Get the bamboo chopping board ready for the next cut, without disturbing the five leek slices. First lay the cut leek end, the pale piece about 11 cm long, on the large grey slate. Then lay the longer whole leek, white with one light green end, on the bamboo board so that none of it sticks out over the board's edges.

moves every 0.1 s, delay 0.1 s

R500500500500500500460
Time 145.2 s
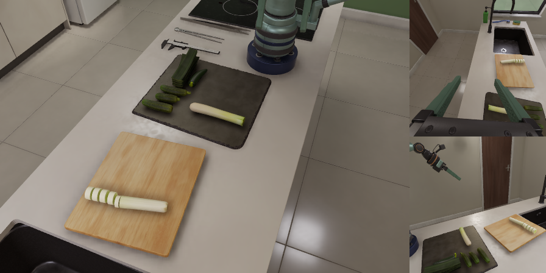C548 R540603416486568428405511529080

R496503498500502499460
R490507494500505497460
R483513488501509494472
R476518484501513492500
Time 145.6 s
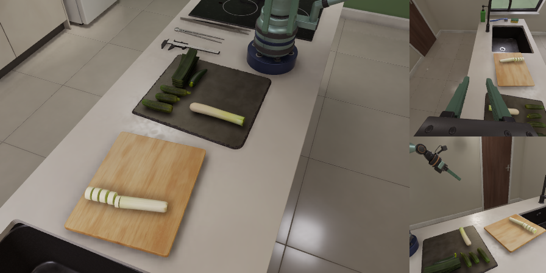C548 R536606413484569430408515536038

R472522482500515491500
R470522481500516490500
R469523481500516490500
R469524481500515491500
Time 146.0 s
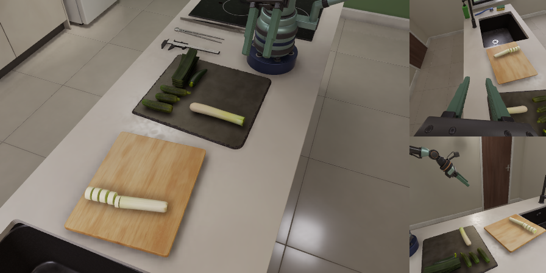C548 R525614406479572434420526554038

R468525480500515491500
R467525479500516490500
R466526479499516490500
R466527479499516491500
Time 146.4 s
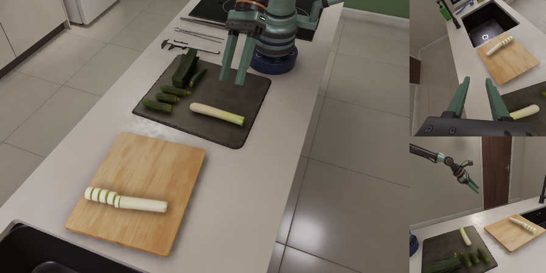C548 R510627396475576440441537572038

R466528479499515491500
R466528478499515491500
R465528478499515491500
R466529478499515491500
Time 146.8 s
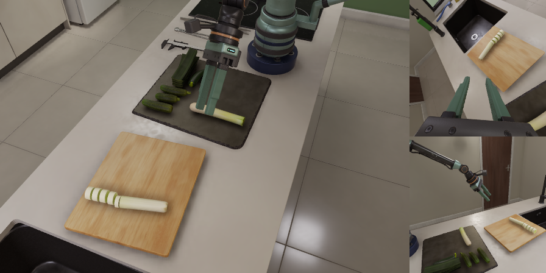C548 R496640386473580446465544583038

R467529479499515492500
R467528479498514492500
R469527479498513493500
R469528479499513493500
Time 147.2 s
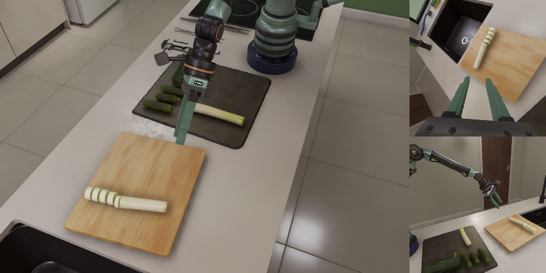C548 R484651378472582450486548587038

R470527481499512493500
R472526482499512494500
R478520485499509495500
R484514489499506497500
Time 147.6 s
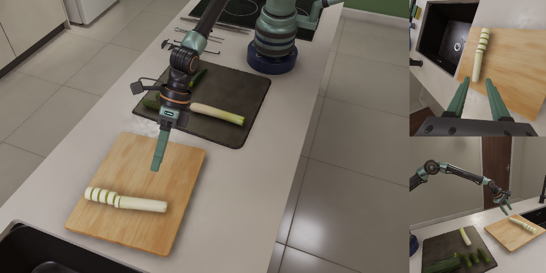C548 R472663369472585455507549587038

R490508494499503499500
hold
hold
hold
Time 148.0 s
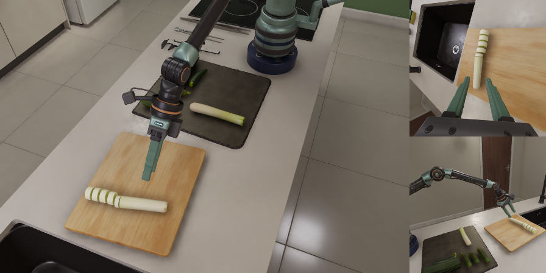C548 R468666367472585455511549586038

hold
R502509494499500500497
R503518489
R502523486499500500500
R500523486499500500500
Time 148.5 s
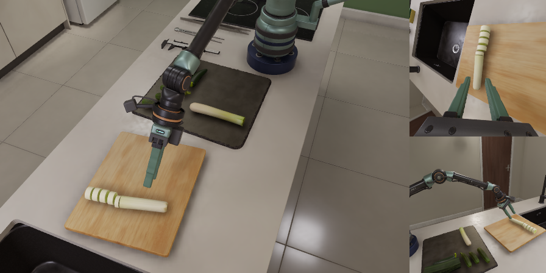C548 R469673363472584454511550586035

R498521488499500500500
R496518489499500500497
R496514491
R496510494500500500497
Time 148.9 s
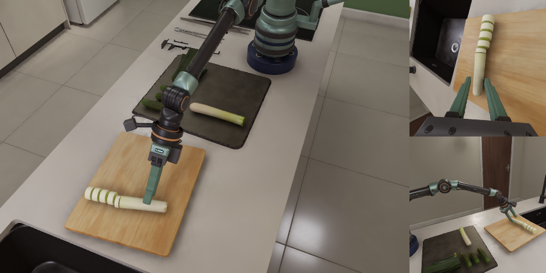C548 R468680359472584453511551585032

R498506497
R499502499500500500497
hold
R500499500500500500497
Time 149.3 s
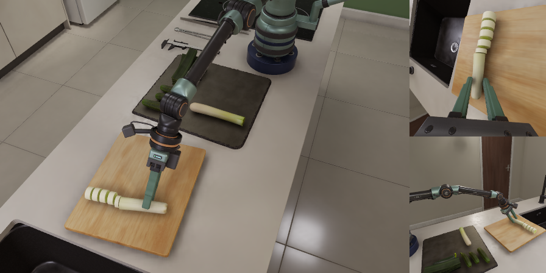C548 R467682358473584454511551585026

hold
R500500500499500501497
hold
R500502501501500500497
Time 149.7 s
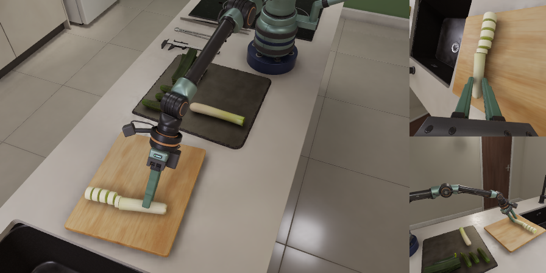C548 R467682358472583452511552585020

hold
R500502501
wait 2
R500502501500500500514
hold
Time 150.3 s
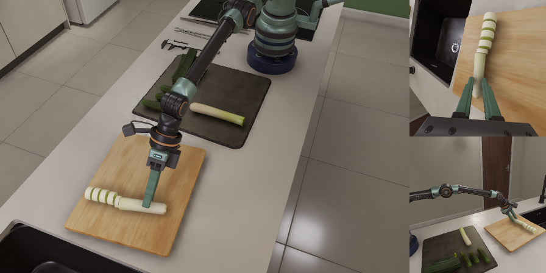C548 R467681358472584453511551585019

hold
hold
hold
hold
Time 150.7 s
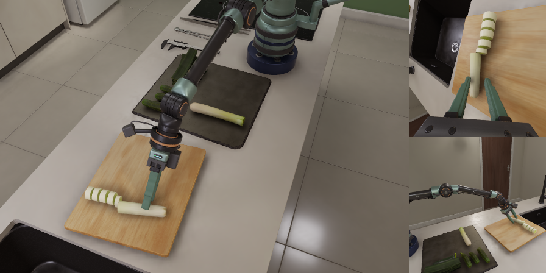C548 R467682358472584453511551585033

R500501500
R499502499
R499503498499500501500
R499504498
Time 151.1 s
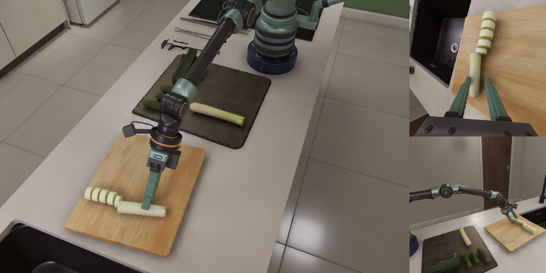C548 R467682358472583453511552585033

hold
R500503500500500500497
hold
hold
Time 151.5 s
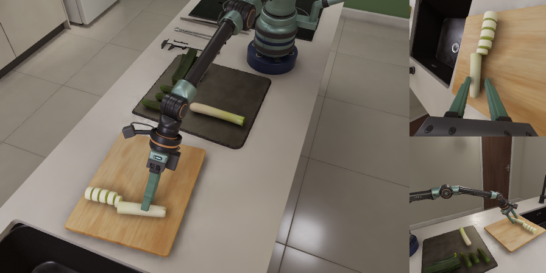C548 R467683357472583452510552585033

hold
R500504501500500500497
hold
R500504502501500500497
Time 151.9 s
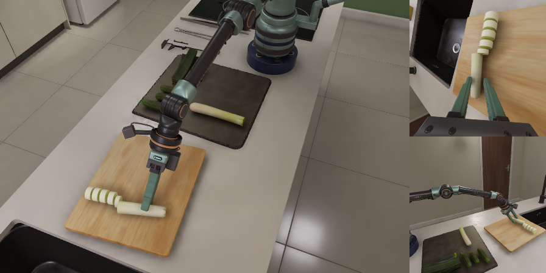C548 R467682357471582451510553584028

hold
R500505503501500499497
hold
R500505503501500499497
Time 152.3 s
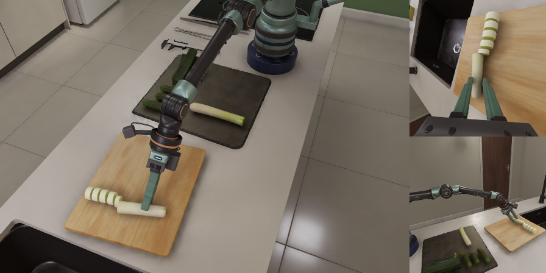C548 R467682357471582451510554584023

hold
R500506503502500499497
hold
R500506504502500500497
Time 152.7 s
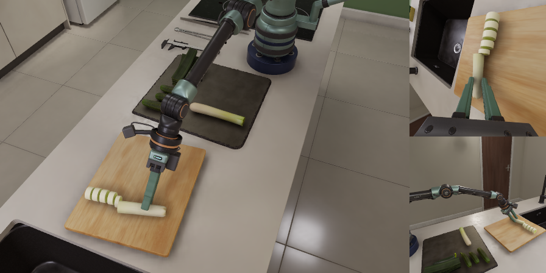C548 R467682356471582451510554584018

hold
hold
R500507503501500499497
hold
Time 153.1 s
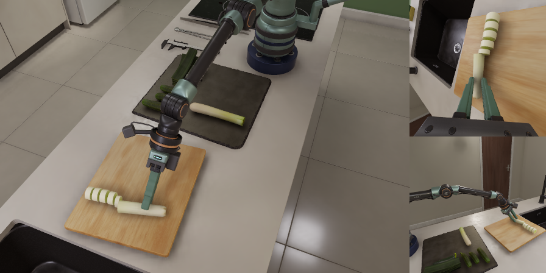C548 R467682356471582451510554584016

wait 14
R501507504
hold
hold
R501508503502500499497
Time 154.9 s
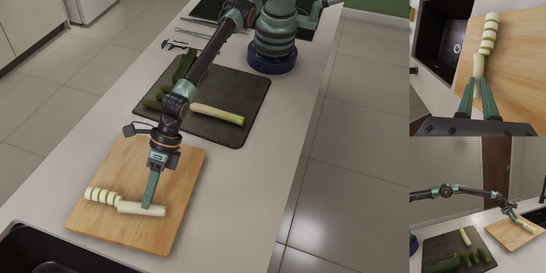C548 R467681357471582451510554584015

hold
R501508503
R501508503502500500497
hold
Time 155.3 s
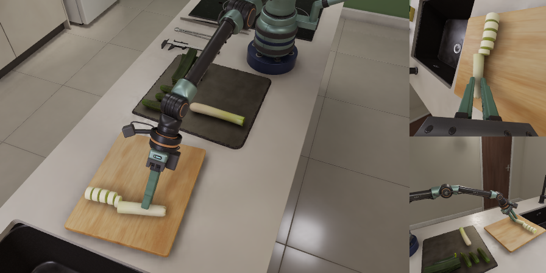C548 R466681357471582451510554584013

hold
hold
hold
hold
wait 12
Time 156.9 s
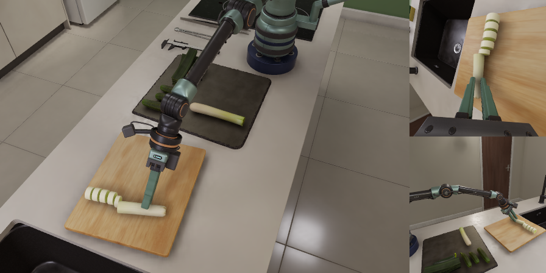C548 R466681356471582451510554584012

hold
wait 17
R501508504502500499500
hold
hold
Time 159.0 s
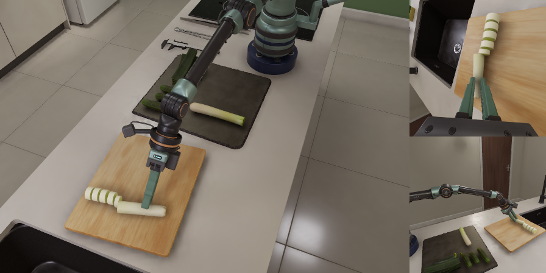C548 R466681357471582451510554584012

R501508503501500499497
hold
hold
hold
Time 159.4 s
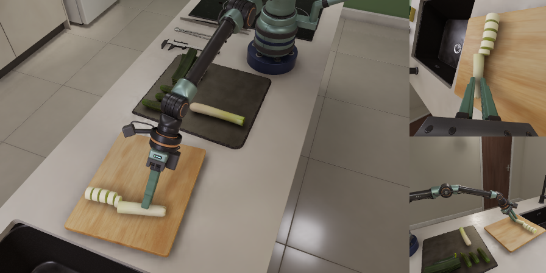C548 R466681356471582451510554584010

hold
hold
R501506503502500499506
R501503503
R501500503
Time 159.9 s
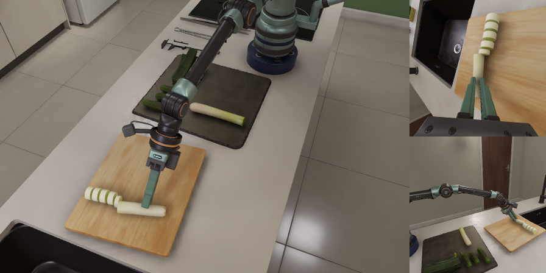C548 R466681357471582451510554584009

R501496503501499500530
R501495502
R501495502500500500500
R501496502
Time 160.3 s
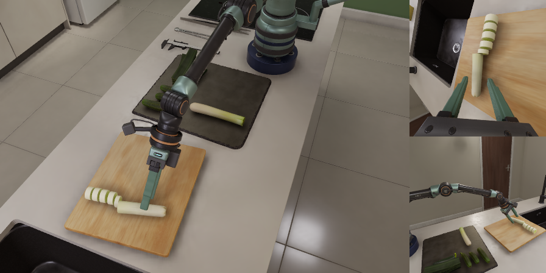C548 R467680358472583452510552585046

R500496501
hold
hold
hold
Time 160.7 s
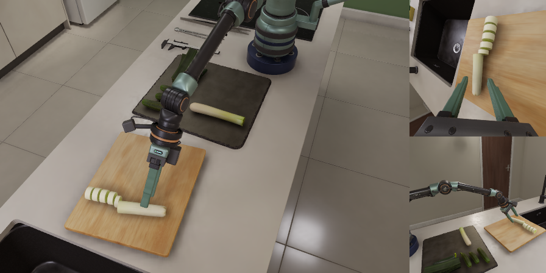C548 R467679358472583452510552585046

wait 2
R500500499501494504505
R500501499503489507500
R499501499504486509500
R499501499504485510500
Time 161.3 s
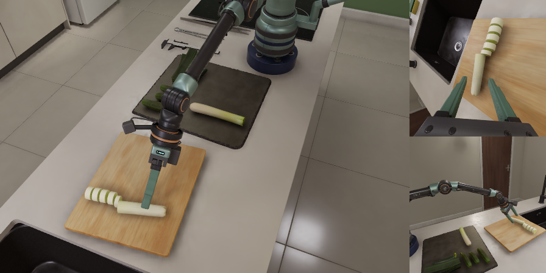C548 R467679358471582451497550586051

R498502498504485510500
R498502497504486510500
R498503497503486510500
R498504497503487509500
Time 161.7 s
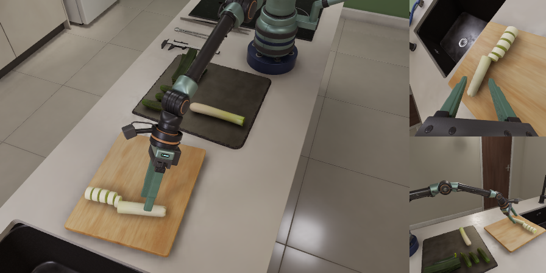C548 R466680357470581449471543585051

R498505497503489508500
R497504497503491506500
R498503497502495504500
R499503498501498502500
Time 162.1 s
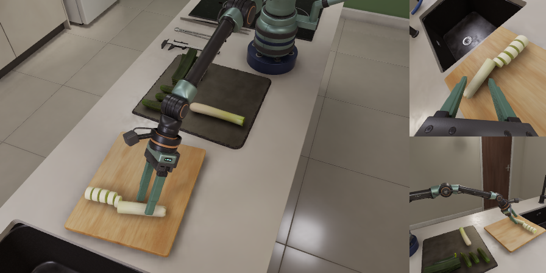C548 R465682356469580448453535581051

R499502499500499501500
hold
hold
hold
hold
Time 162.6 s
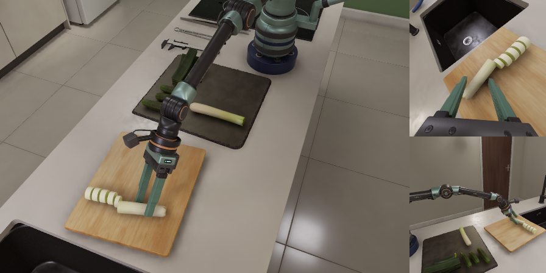C548 R465682355469579448452534581051

R500500500500500500497
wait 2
R500500500500500500497
hold
R500500500500500500497
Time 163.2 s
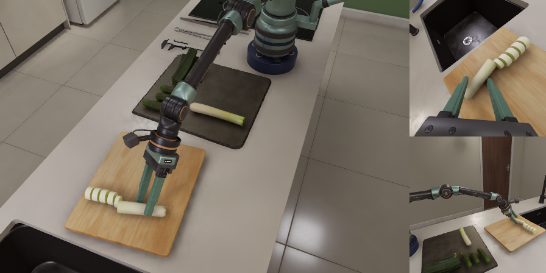C548 R465682355469579448452534581044

hold
R500500500500500500497
hold
R500500500500500500497
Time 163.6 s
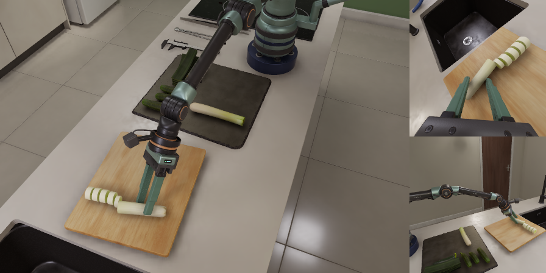C548 R465682355469579448452534581038

hold
R501501500500500500497
hold
R500500500500500500497
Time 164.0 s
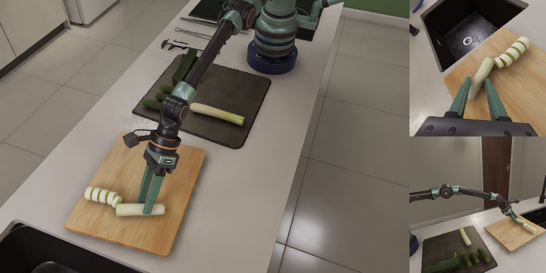C548 R465682355469579447452535581033

hold
R500500500500500500497
hold
R500502500500500500497
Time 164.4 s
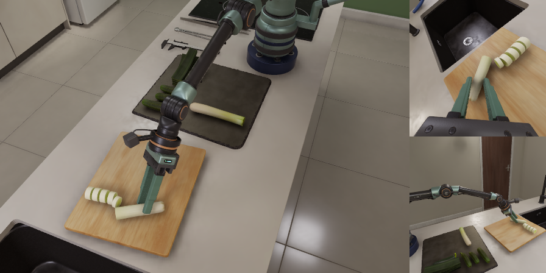C548 R465682355469579447452535581027

R500501500
R500502501501500499497
hold
R500503501500500500497
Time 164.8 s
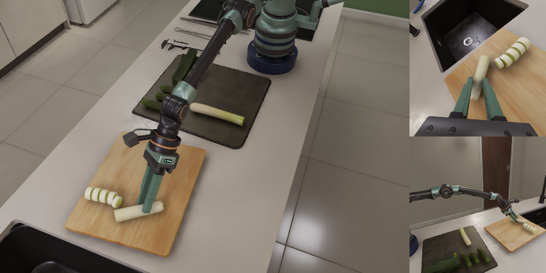C548 R465682355469579447452535581023

hold
hold
hold
R500504501501500500497
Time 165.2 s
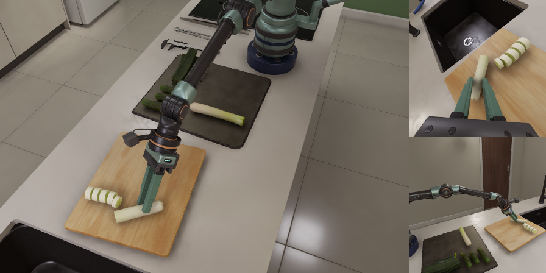C548 R465682355469579447452535581021

hold
R501505501
R501506501
hold
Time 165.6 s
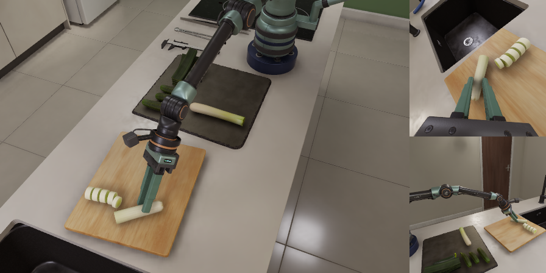C548 R465682355469579447452535581021

hold
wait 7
R501503501
R500501500500500500512
R500500500
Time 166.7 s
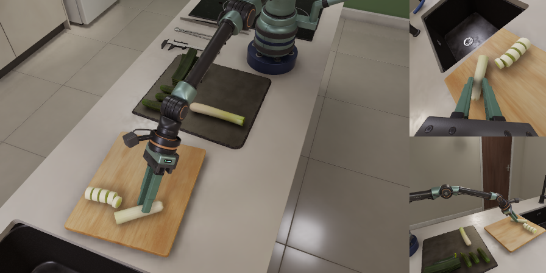C548 R465682355469579447452535581032

hold
hold
hold
R500500500498504497500
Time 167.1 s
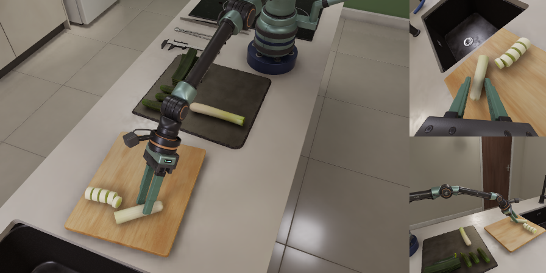C548 R465682355469579447452535580033

R499501499496509495500
R499502499496510494500
R499502500497508495500
R499502500498505497500
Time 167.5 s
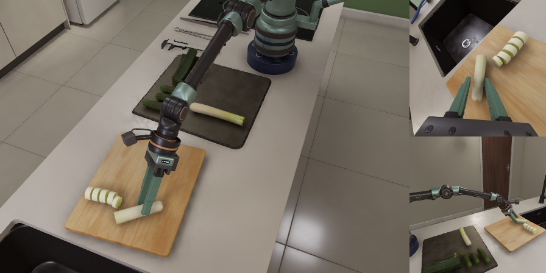C548 R465682355468578447464542583033

R499502500
hold
hold
hold
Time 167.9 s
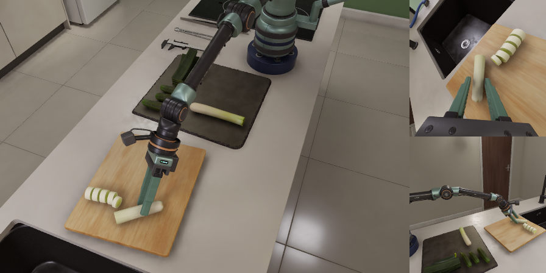C548 R464683355468578447467544584033

hold
hold
R500501500500500500497
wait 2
R500501500500500500497
hold
R500500499500500500497
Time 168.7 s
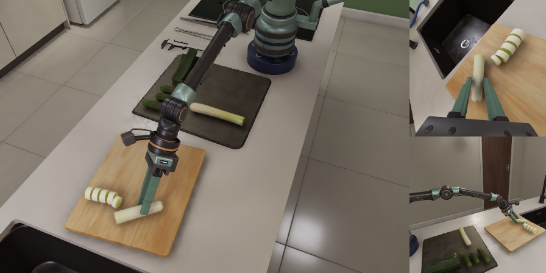C548 R464683355468578447468544584027

hold
R500501500500500500497
hold
hold
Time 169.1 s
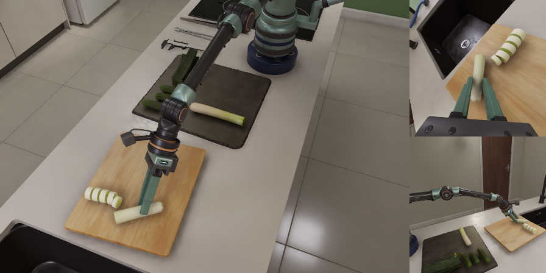C548 R464683354468578447468544584023

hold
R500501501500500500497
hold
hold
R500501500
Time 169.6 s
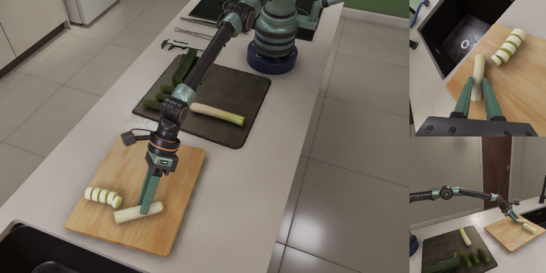C548 R464683355468578446467544584022

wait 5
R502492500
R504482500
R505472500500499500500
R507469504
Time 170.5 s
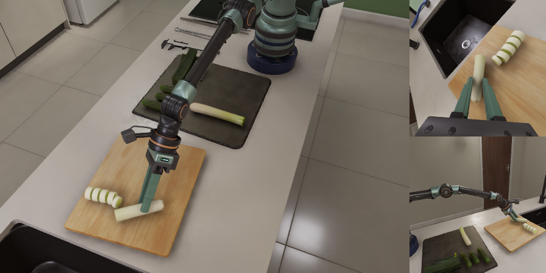C548 R465679355468578447467544584022

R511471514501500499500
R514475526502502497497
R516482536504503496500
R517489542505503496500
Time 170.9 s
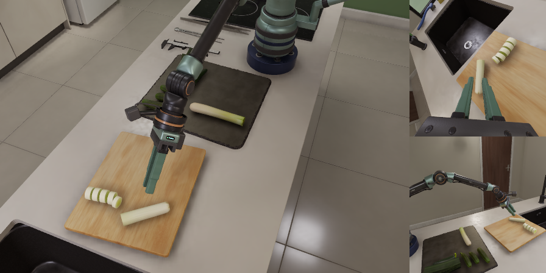C548 R470666362470580448470543585017

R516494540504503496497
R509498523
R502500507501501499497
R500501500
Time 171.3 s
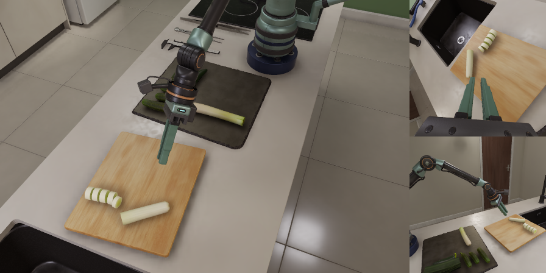C548 R475663375471583453474541587014

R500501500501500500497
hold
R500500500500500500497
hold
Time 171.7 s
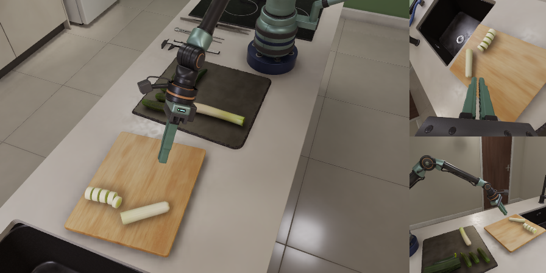C548 R475664375472584453474540588005

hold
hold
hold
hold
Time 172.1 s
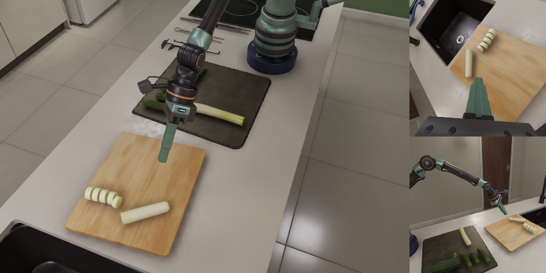C548 R475664375472584453474540588000

hold
R498504493499499501538
R496508485
R494513478498499501500
R492516473498498502500
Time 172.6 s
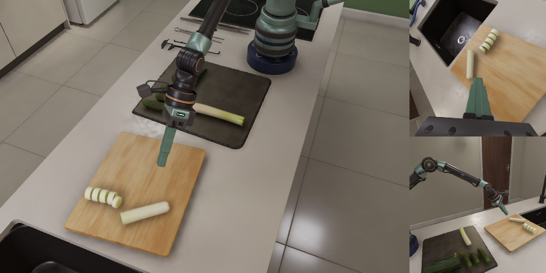C548 R474665372471583452473541587000

R492517473498498502500
R494516477497498502500
R496513483
R497508490
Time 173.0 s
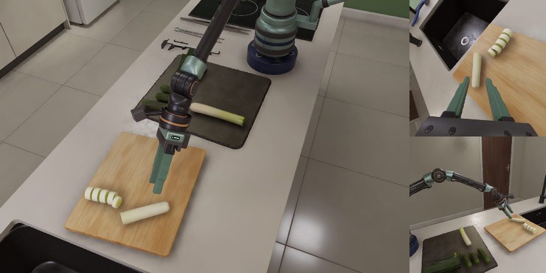C548 R471673360471580449469543585038

R498504495
R499501498499500501500
hold
hold
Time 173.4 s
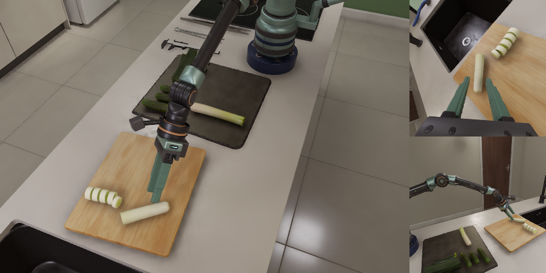C548 R471675358470580448469544584038

hold
R499507497501500500497
R497513494
R496515492501499500500
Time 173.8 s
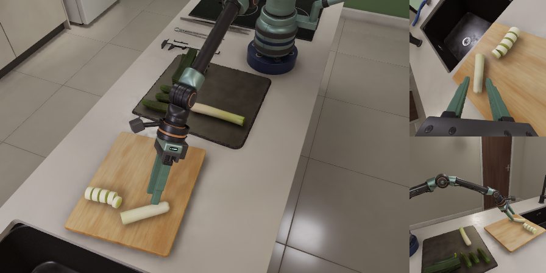C548 R470677358470580448469543585038

R495513491
R496511492500500500500
R497508495500500500497
R499505497
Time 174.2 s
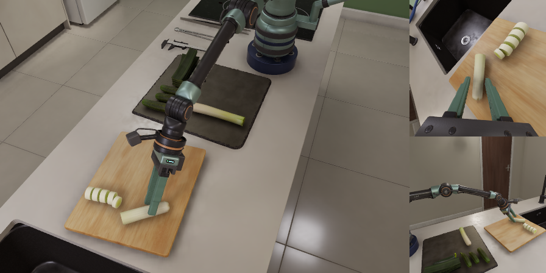C548 R469682354471581449468543585032

R499503499499500500497
hold
R500502500500500500497
hold
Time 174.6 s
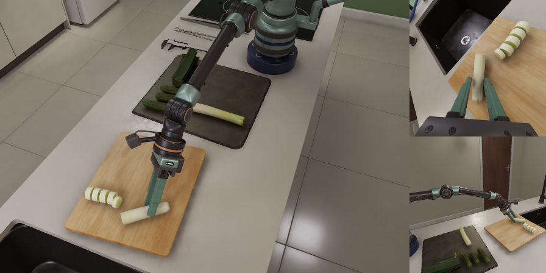C548 R468683354471580448468543585026

R500501500500500500497
hold
R500501500500500500497
hold
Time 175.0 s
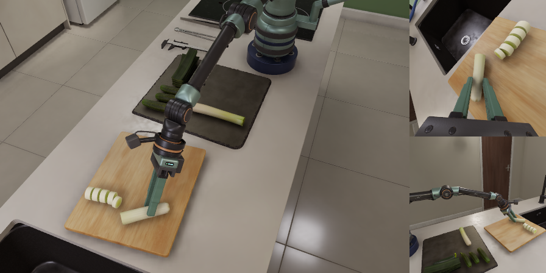C548 R468683354471580448468543585023

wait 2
R501493501
R502483502
R504474504
R506472509
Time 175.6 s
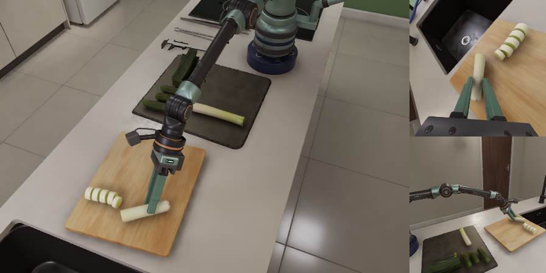C548 R469680354471580448468543585022

R509474518501501498500
R511478528503503497500
R514483537503504496500
R516488543504504496500
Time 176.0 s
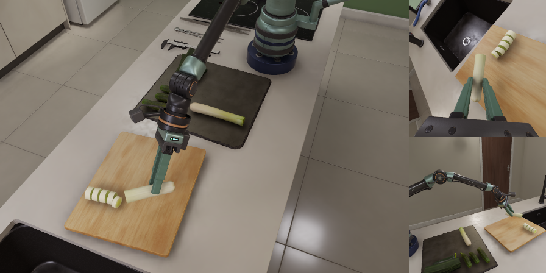C548 R473668364472582451472542586022

R516493546504504495500
R516496547504505495500
R517498549505505495500
R517499549505506495500
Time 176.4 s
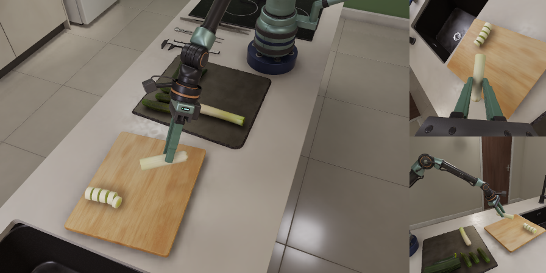C548 R480665384474587457480539590022

R517500549505506495500
R517500550505506495500
R517500551505507495500
R517500552505507495500
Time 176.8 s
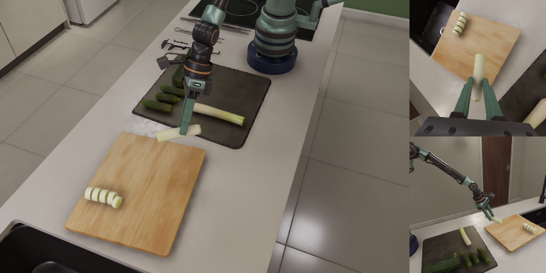C548 R488664405477591465491534594022

R517501552505507495500
R517501551505508495500
R517502551505508495500
R517503550505508495500
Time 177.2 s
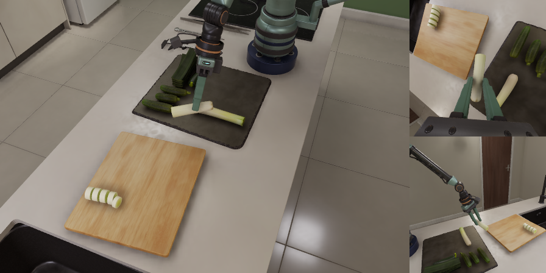C548 R494664424480594472502529596022

R517505550505509495500
R515506547504509495500
R514509543504509496500
R512511538503508496497
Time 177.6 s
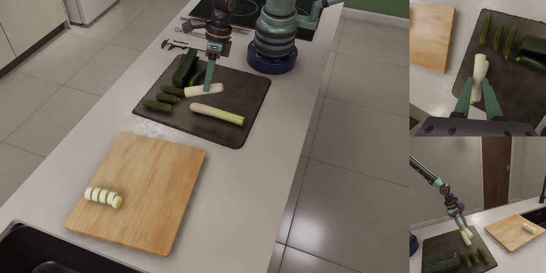C548 R503666448483597481517522596022

R509512529503506497500
R505510518502503498500
R502506509
hold
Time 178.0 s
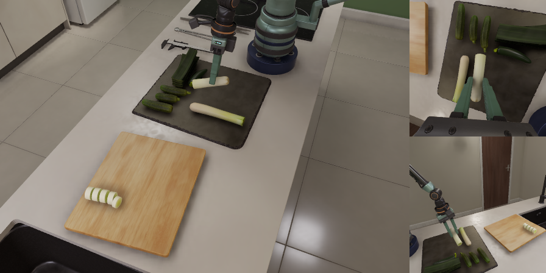C548 R506671458486598485525519595022

hold
R499499500500501500500
hold
hold
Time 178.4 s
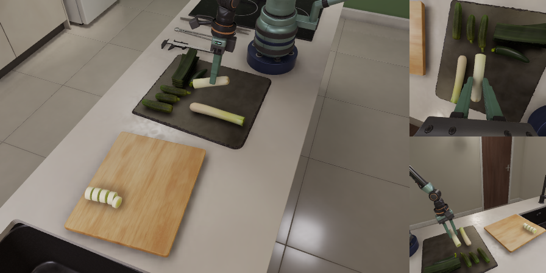C548 R506671459486598485526518595022

hold
R503509499
R505518498
R506522498500500499500
R507521498
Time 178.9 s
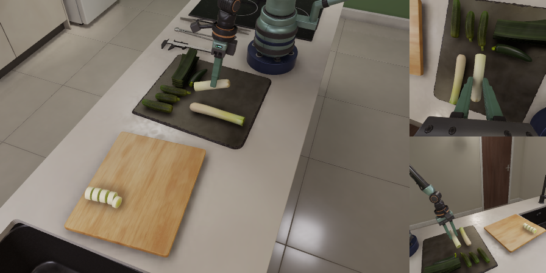C548 R507675458486598485526518595022

R506519497
R506517496499499500500
R505514496499498500500
R504511497500498500500
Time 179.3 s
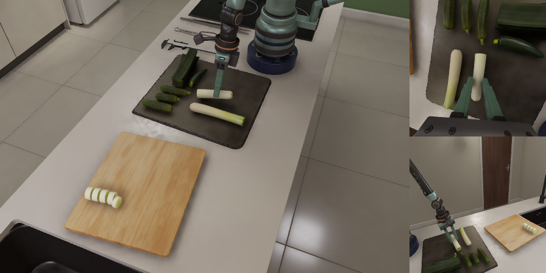C548 R510683457487598485525518595022

R502506498
hold
hold
R500500500
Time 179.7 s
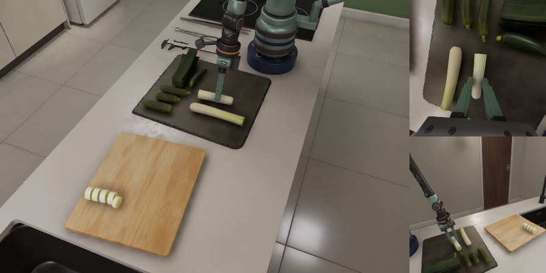C548 R510686457487598484524519595022

hold
hold
hold
R500500500500500500511
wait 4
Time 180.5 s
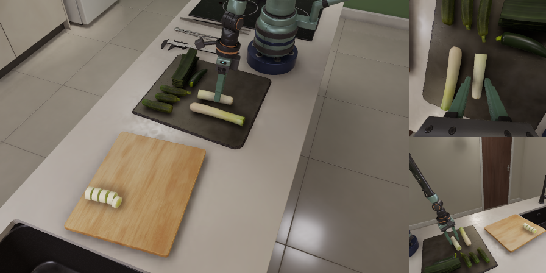C548 R510686457487598484524518595033

hold
R503491501501500499500
R505480502502500498513
R505471498500501499500
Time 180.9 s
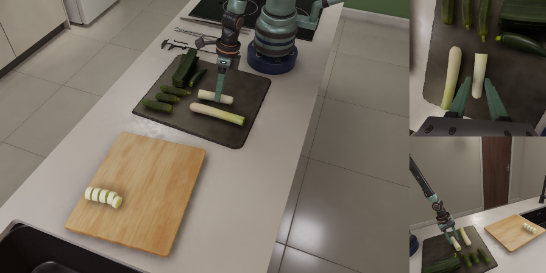C548 R511683457488598485524517596033

R504469490498503500500
R501478477494507501500
R497488466491509502500
R497496468492508501500
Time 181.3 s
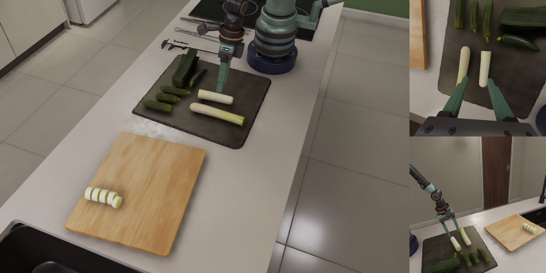C548 R512673452486597482529521593046

R499500477495506500500
R500501487
R500501495499501500500
R500500499
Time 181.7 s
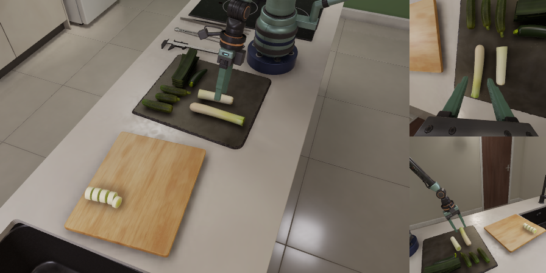C548 R511672442484596476537529588046

hold
hold
R499508499500500500497
R498517498
R497521497500500500497
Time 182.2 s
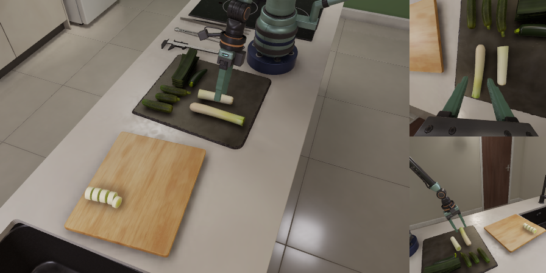C548 R511673442484596476537529588043

R496521496
R496519495
R497517496500500500497
R498513497
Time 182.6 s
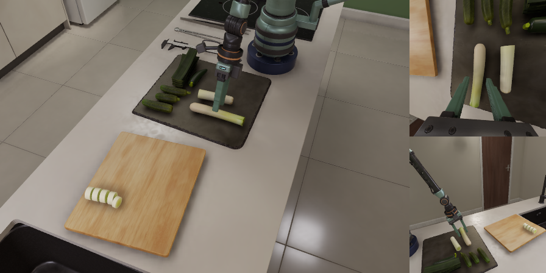C548 R509682440484596476537529588040

R498510497500500500497
hold
R500501500500500500497
hold
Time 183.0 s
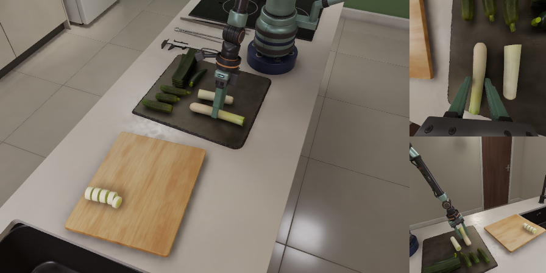C548 R509687439484596476537529588034

R500500500500500500497
hold
R500500500500500500497
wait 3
R500490500
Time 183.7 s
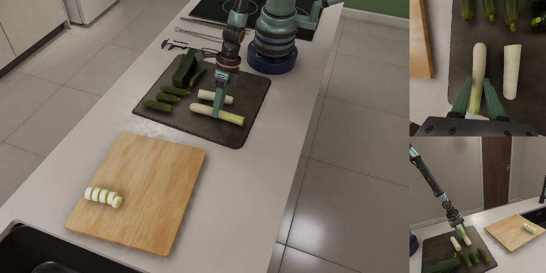C548 R509687439484596476537529588028

R500480500
R498472498
R495469495
R487470487500500501500
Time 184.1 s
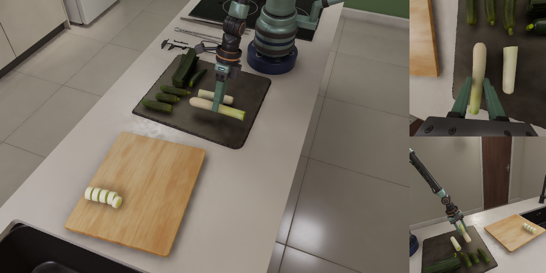C548 R508677438484596476537529588028

R479474479500499501500
R472481472500498502500
R467487466500497502500
R464492464500497502500
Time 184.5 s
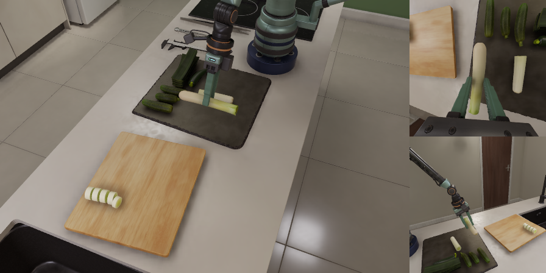C548 R498667428483595476535529589028

R462496463500497502500
R463500463500497502500
R464504463499497502500
R466508466499497503500
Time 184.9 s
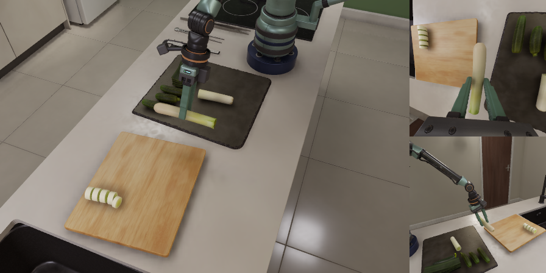C548 R483667412482595476530529591028

R470512471499498502500
R479513479
R487511487499499501500
R493506494
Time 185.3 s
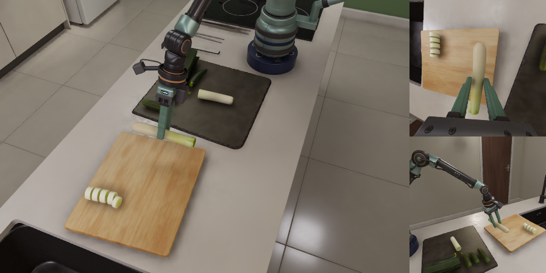C548 R472671401481595475527530592028

hold
hold
hold
hold
R500508500
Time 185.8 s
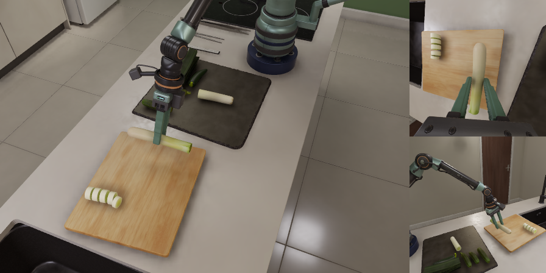C548 R471673400480595474526531592028

R499517499
R499520499
R499517499
R499514499
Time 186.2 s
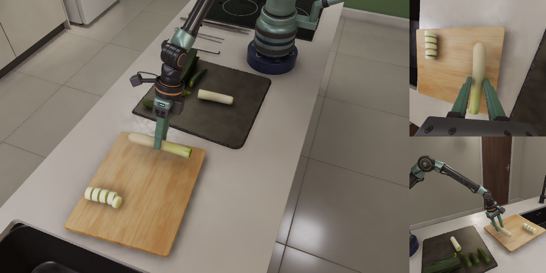C548 R470679400480595474526530592028

R499511500
R500507500
hold
R500500500
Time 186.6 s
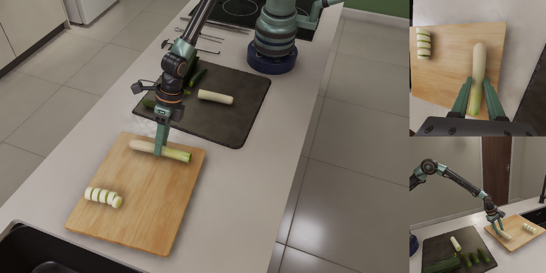C548 R470683399480595474526531591028

hold
R499500501500501500511
hold
R500500500500500500500
hold
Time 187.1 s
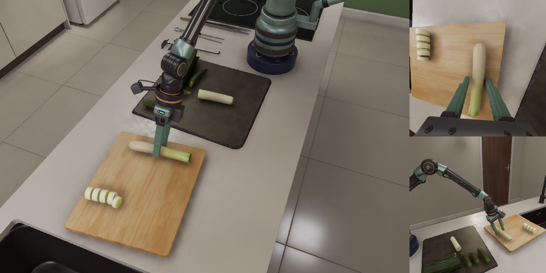C548 R470683400480594474527531591039

R501498500
R502491502
R504482505500500500516
R506474508
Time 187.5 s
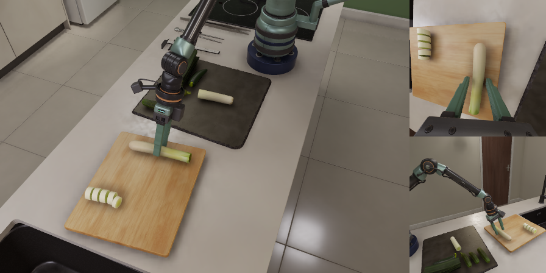C548 R471681400480594474527531591039

R509469511500500500540
R512467515500500500536
R514466517
R515468519
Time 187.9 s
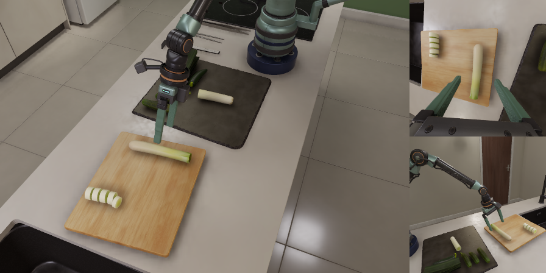C548 R475667405479594474527531591080

R515472519
R511480515
R507488509
R504495504
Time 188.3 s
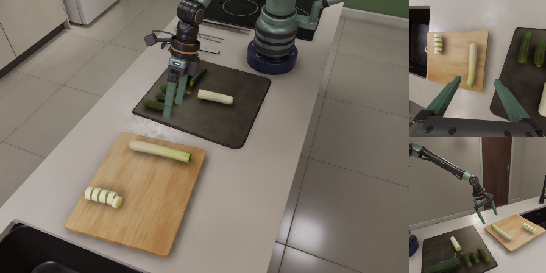C548 R480657412479594474527531591080

R502498501500500500500
R500500500
hold
hold
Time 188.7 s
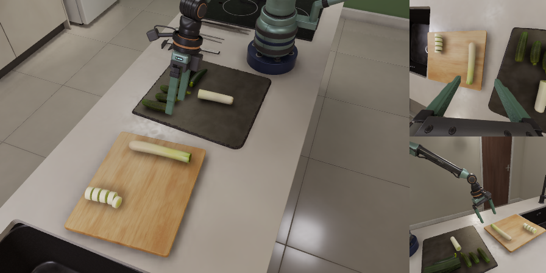C548 R481655413480594474527531591080

hold
hold
hold
hold
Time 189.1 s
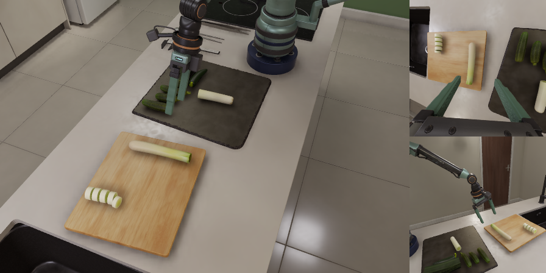C548 R481656413480594474527531591080

hold
hold
hold
hold
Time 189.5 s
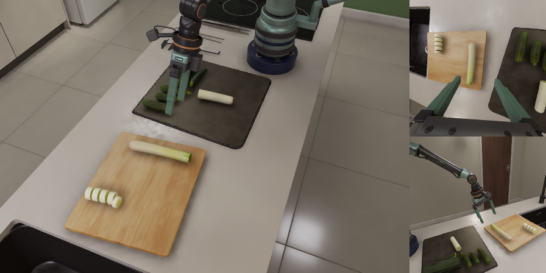C548 R481656413480594474527531591080

done
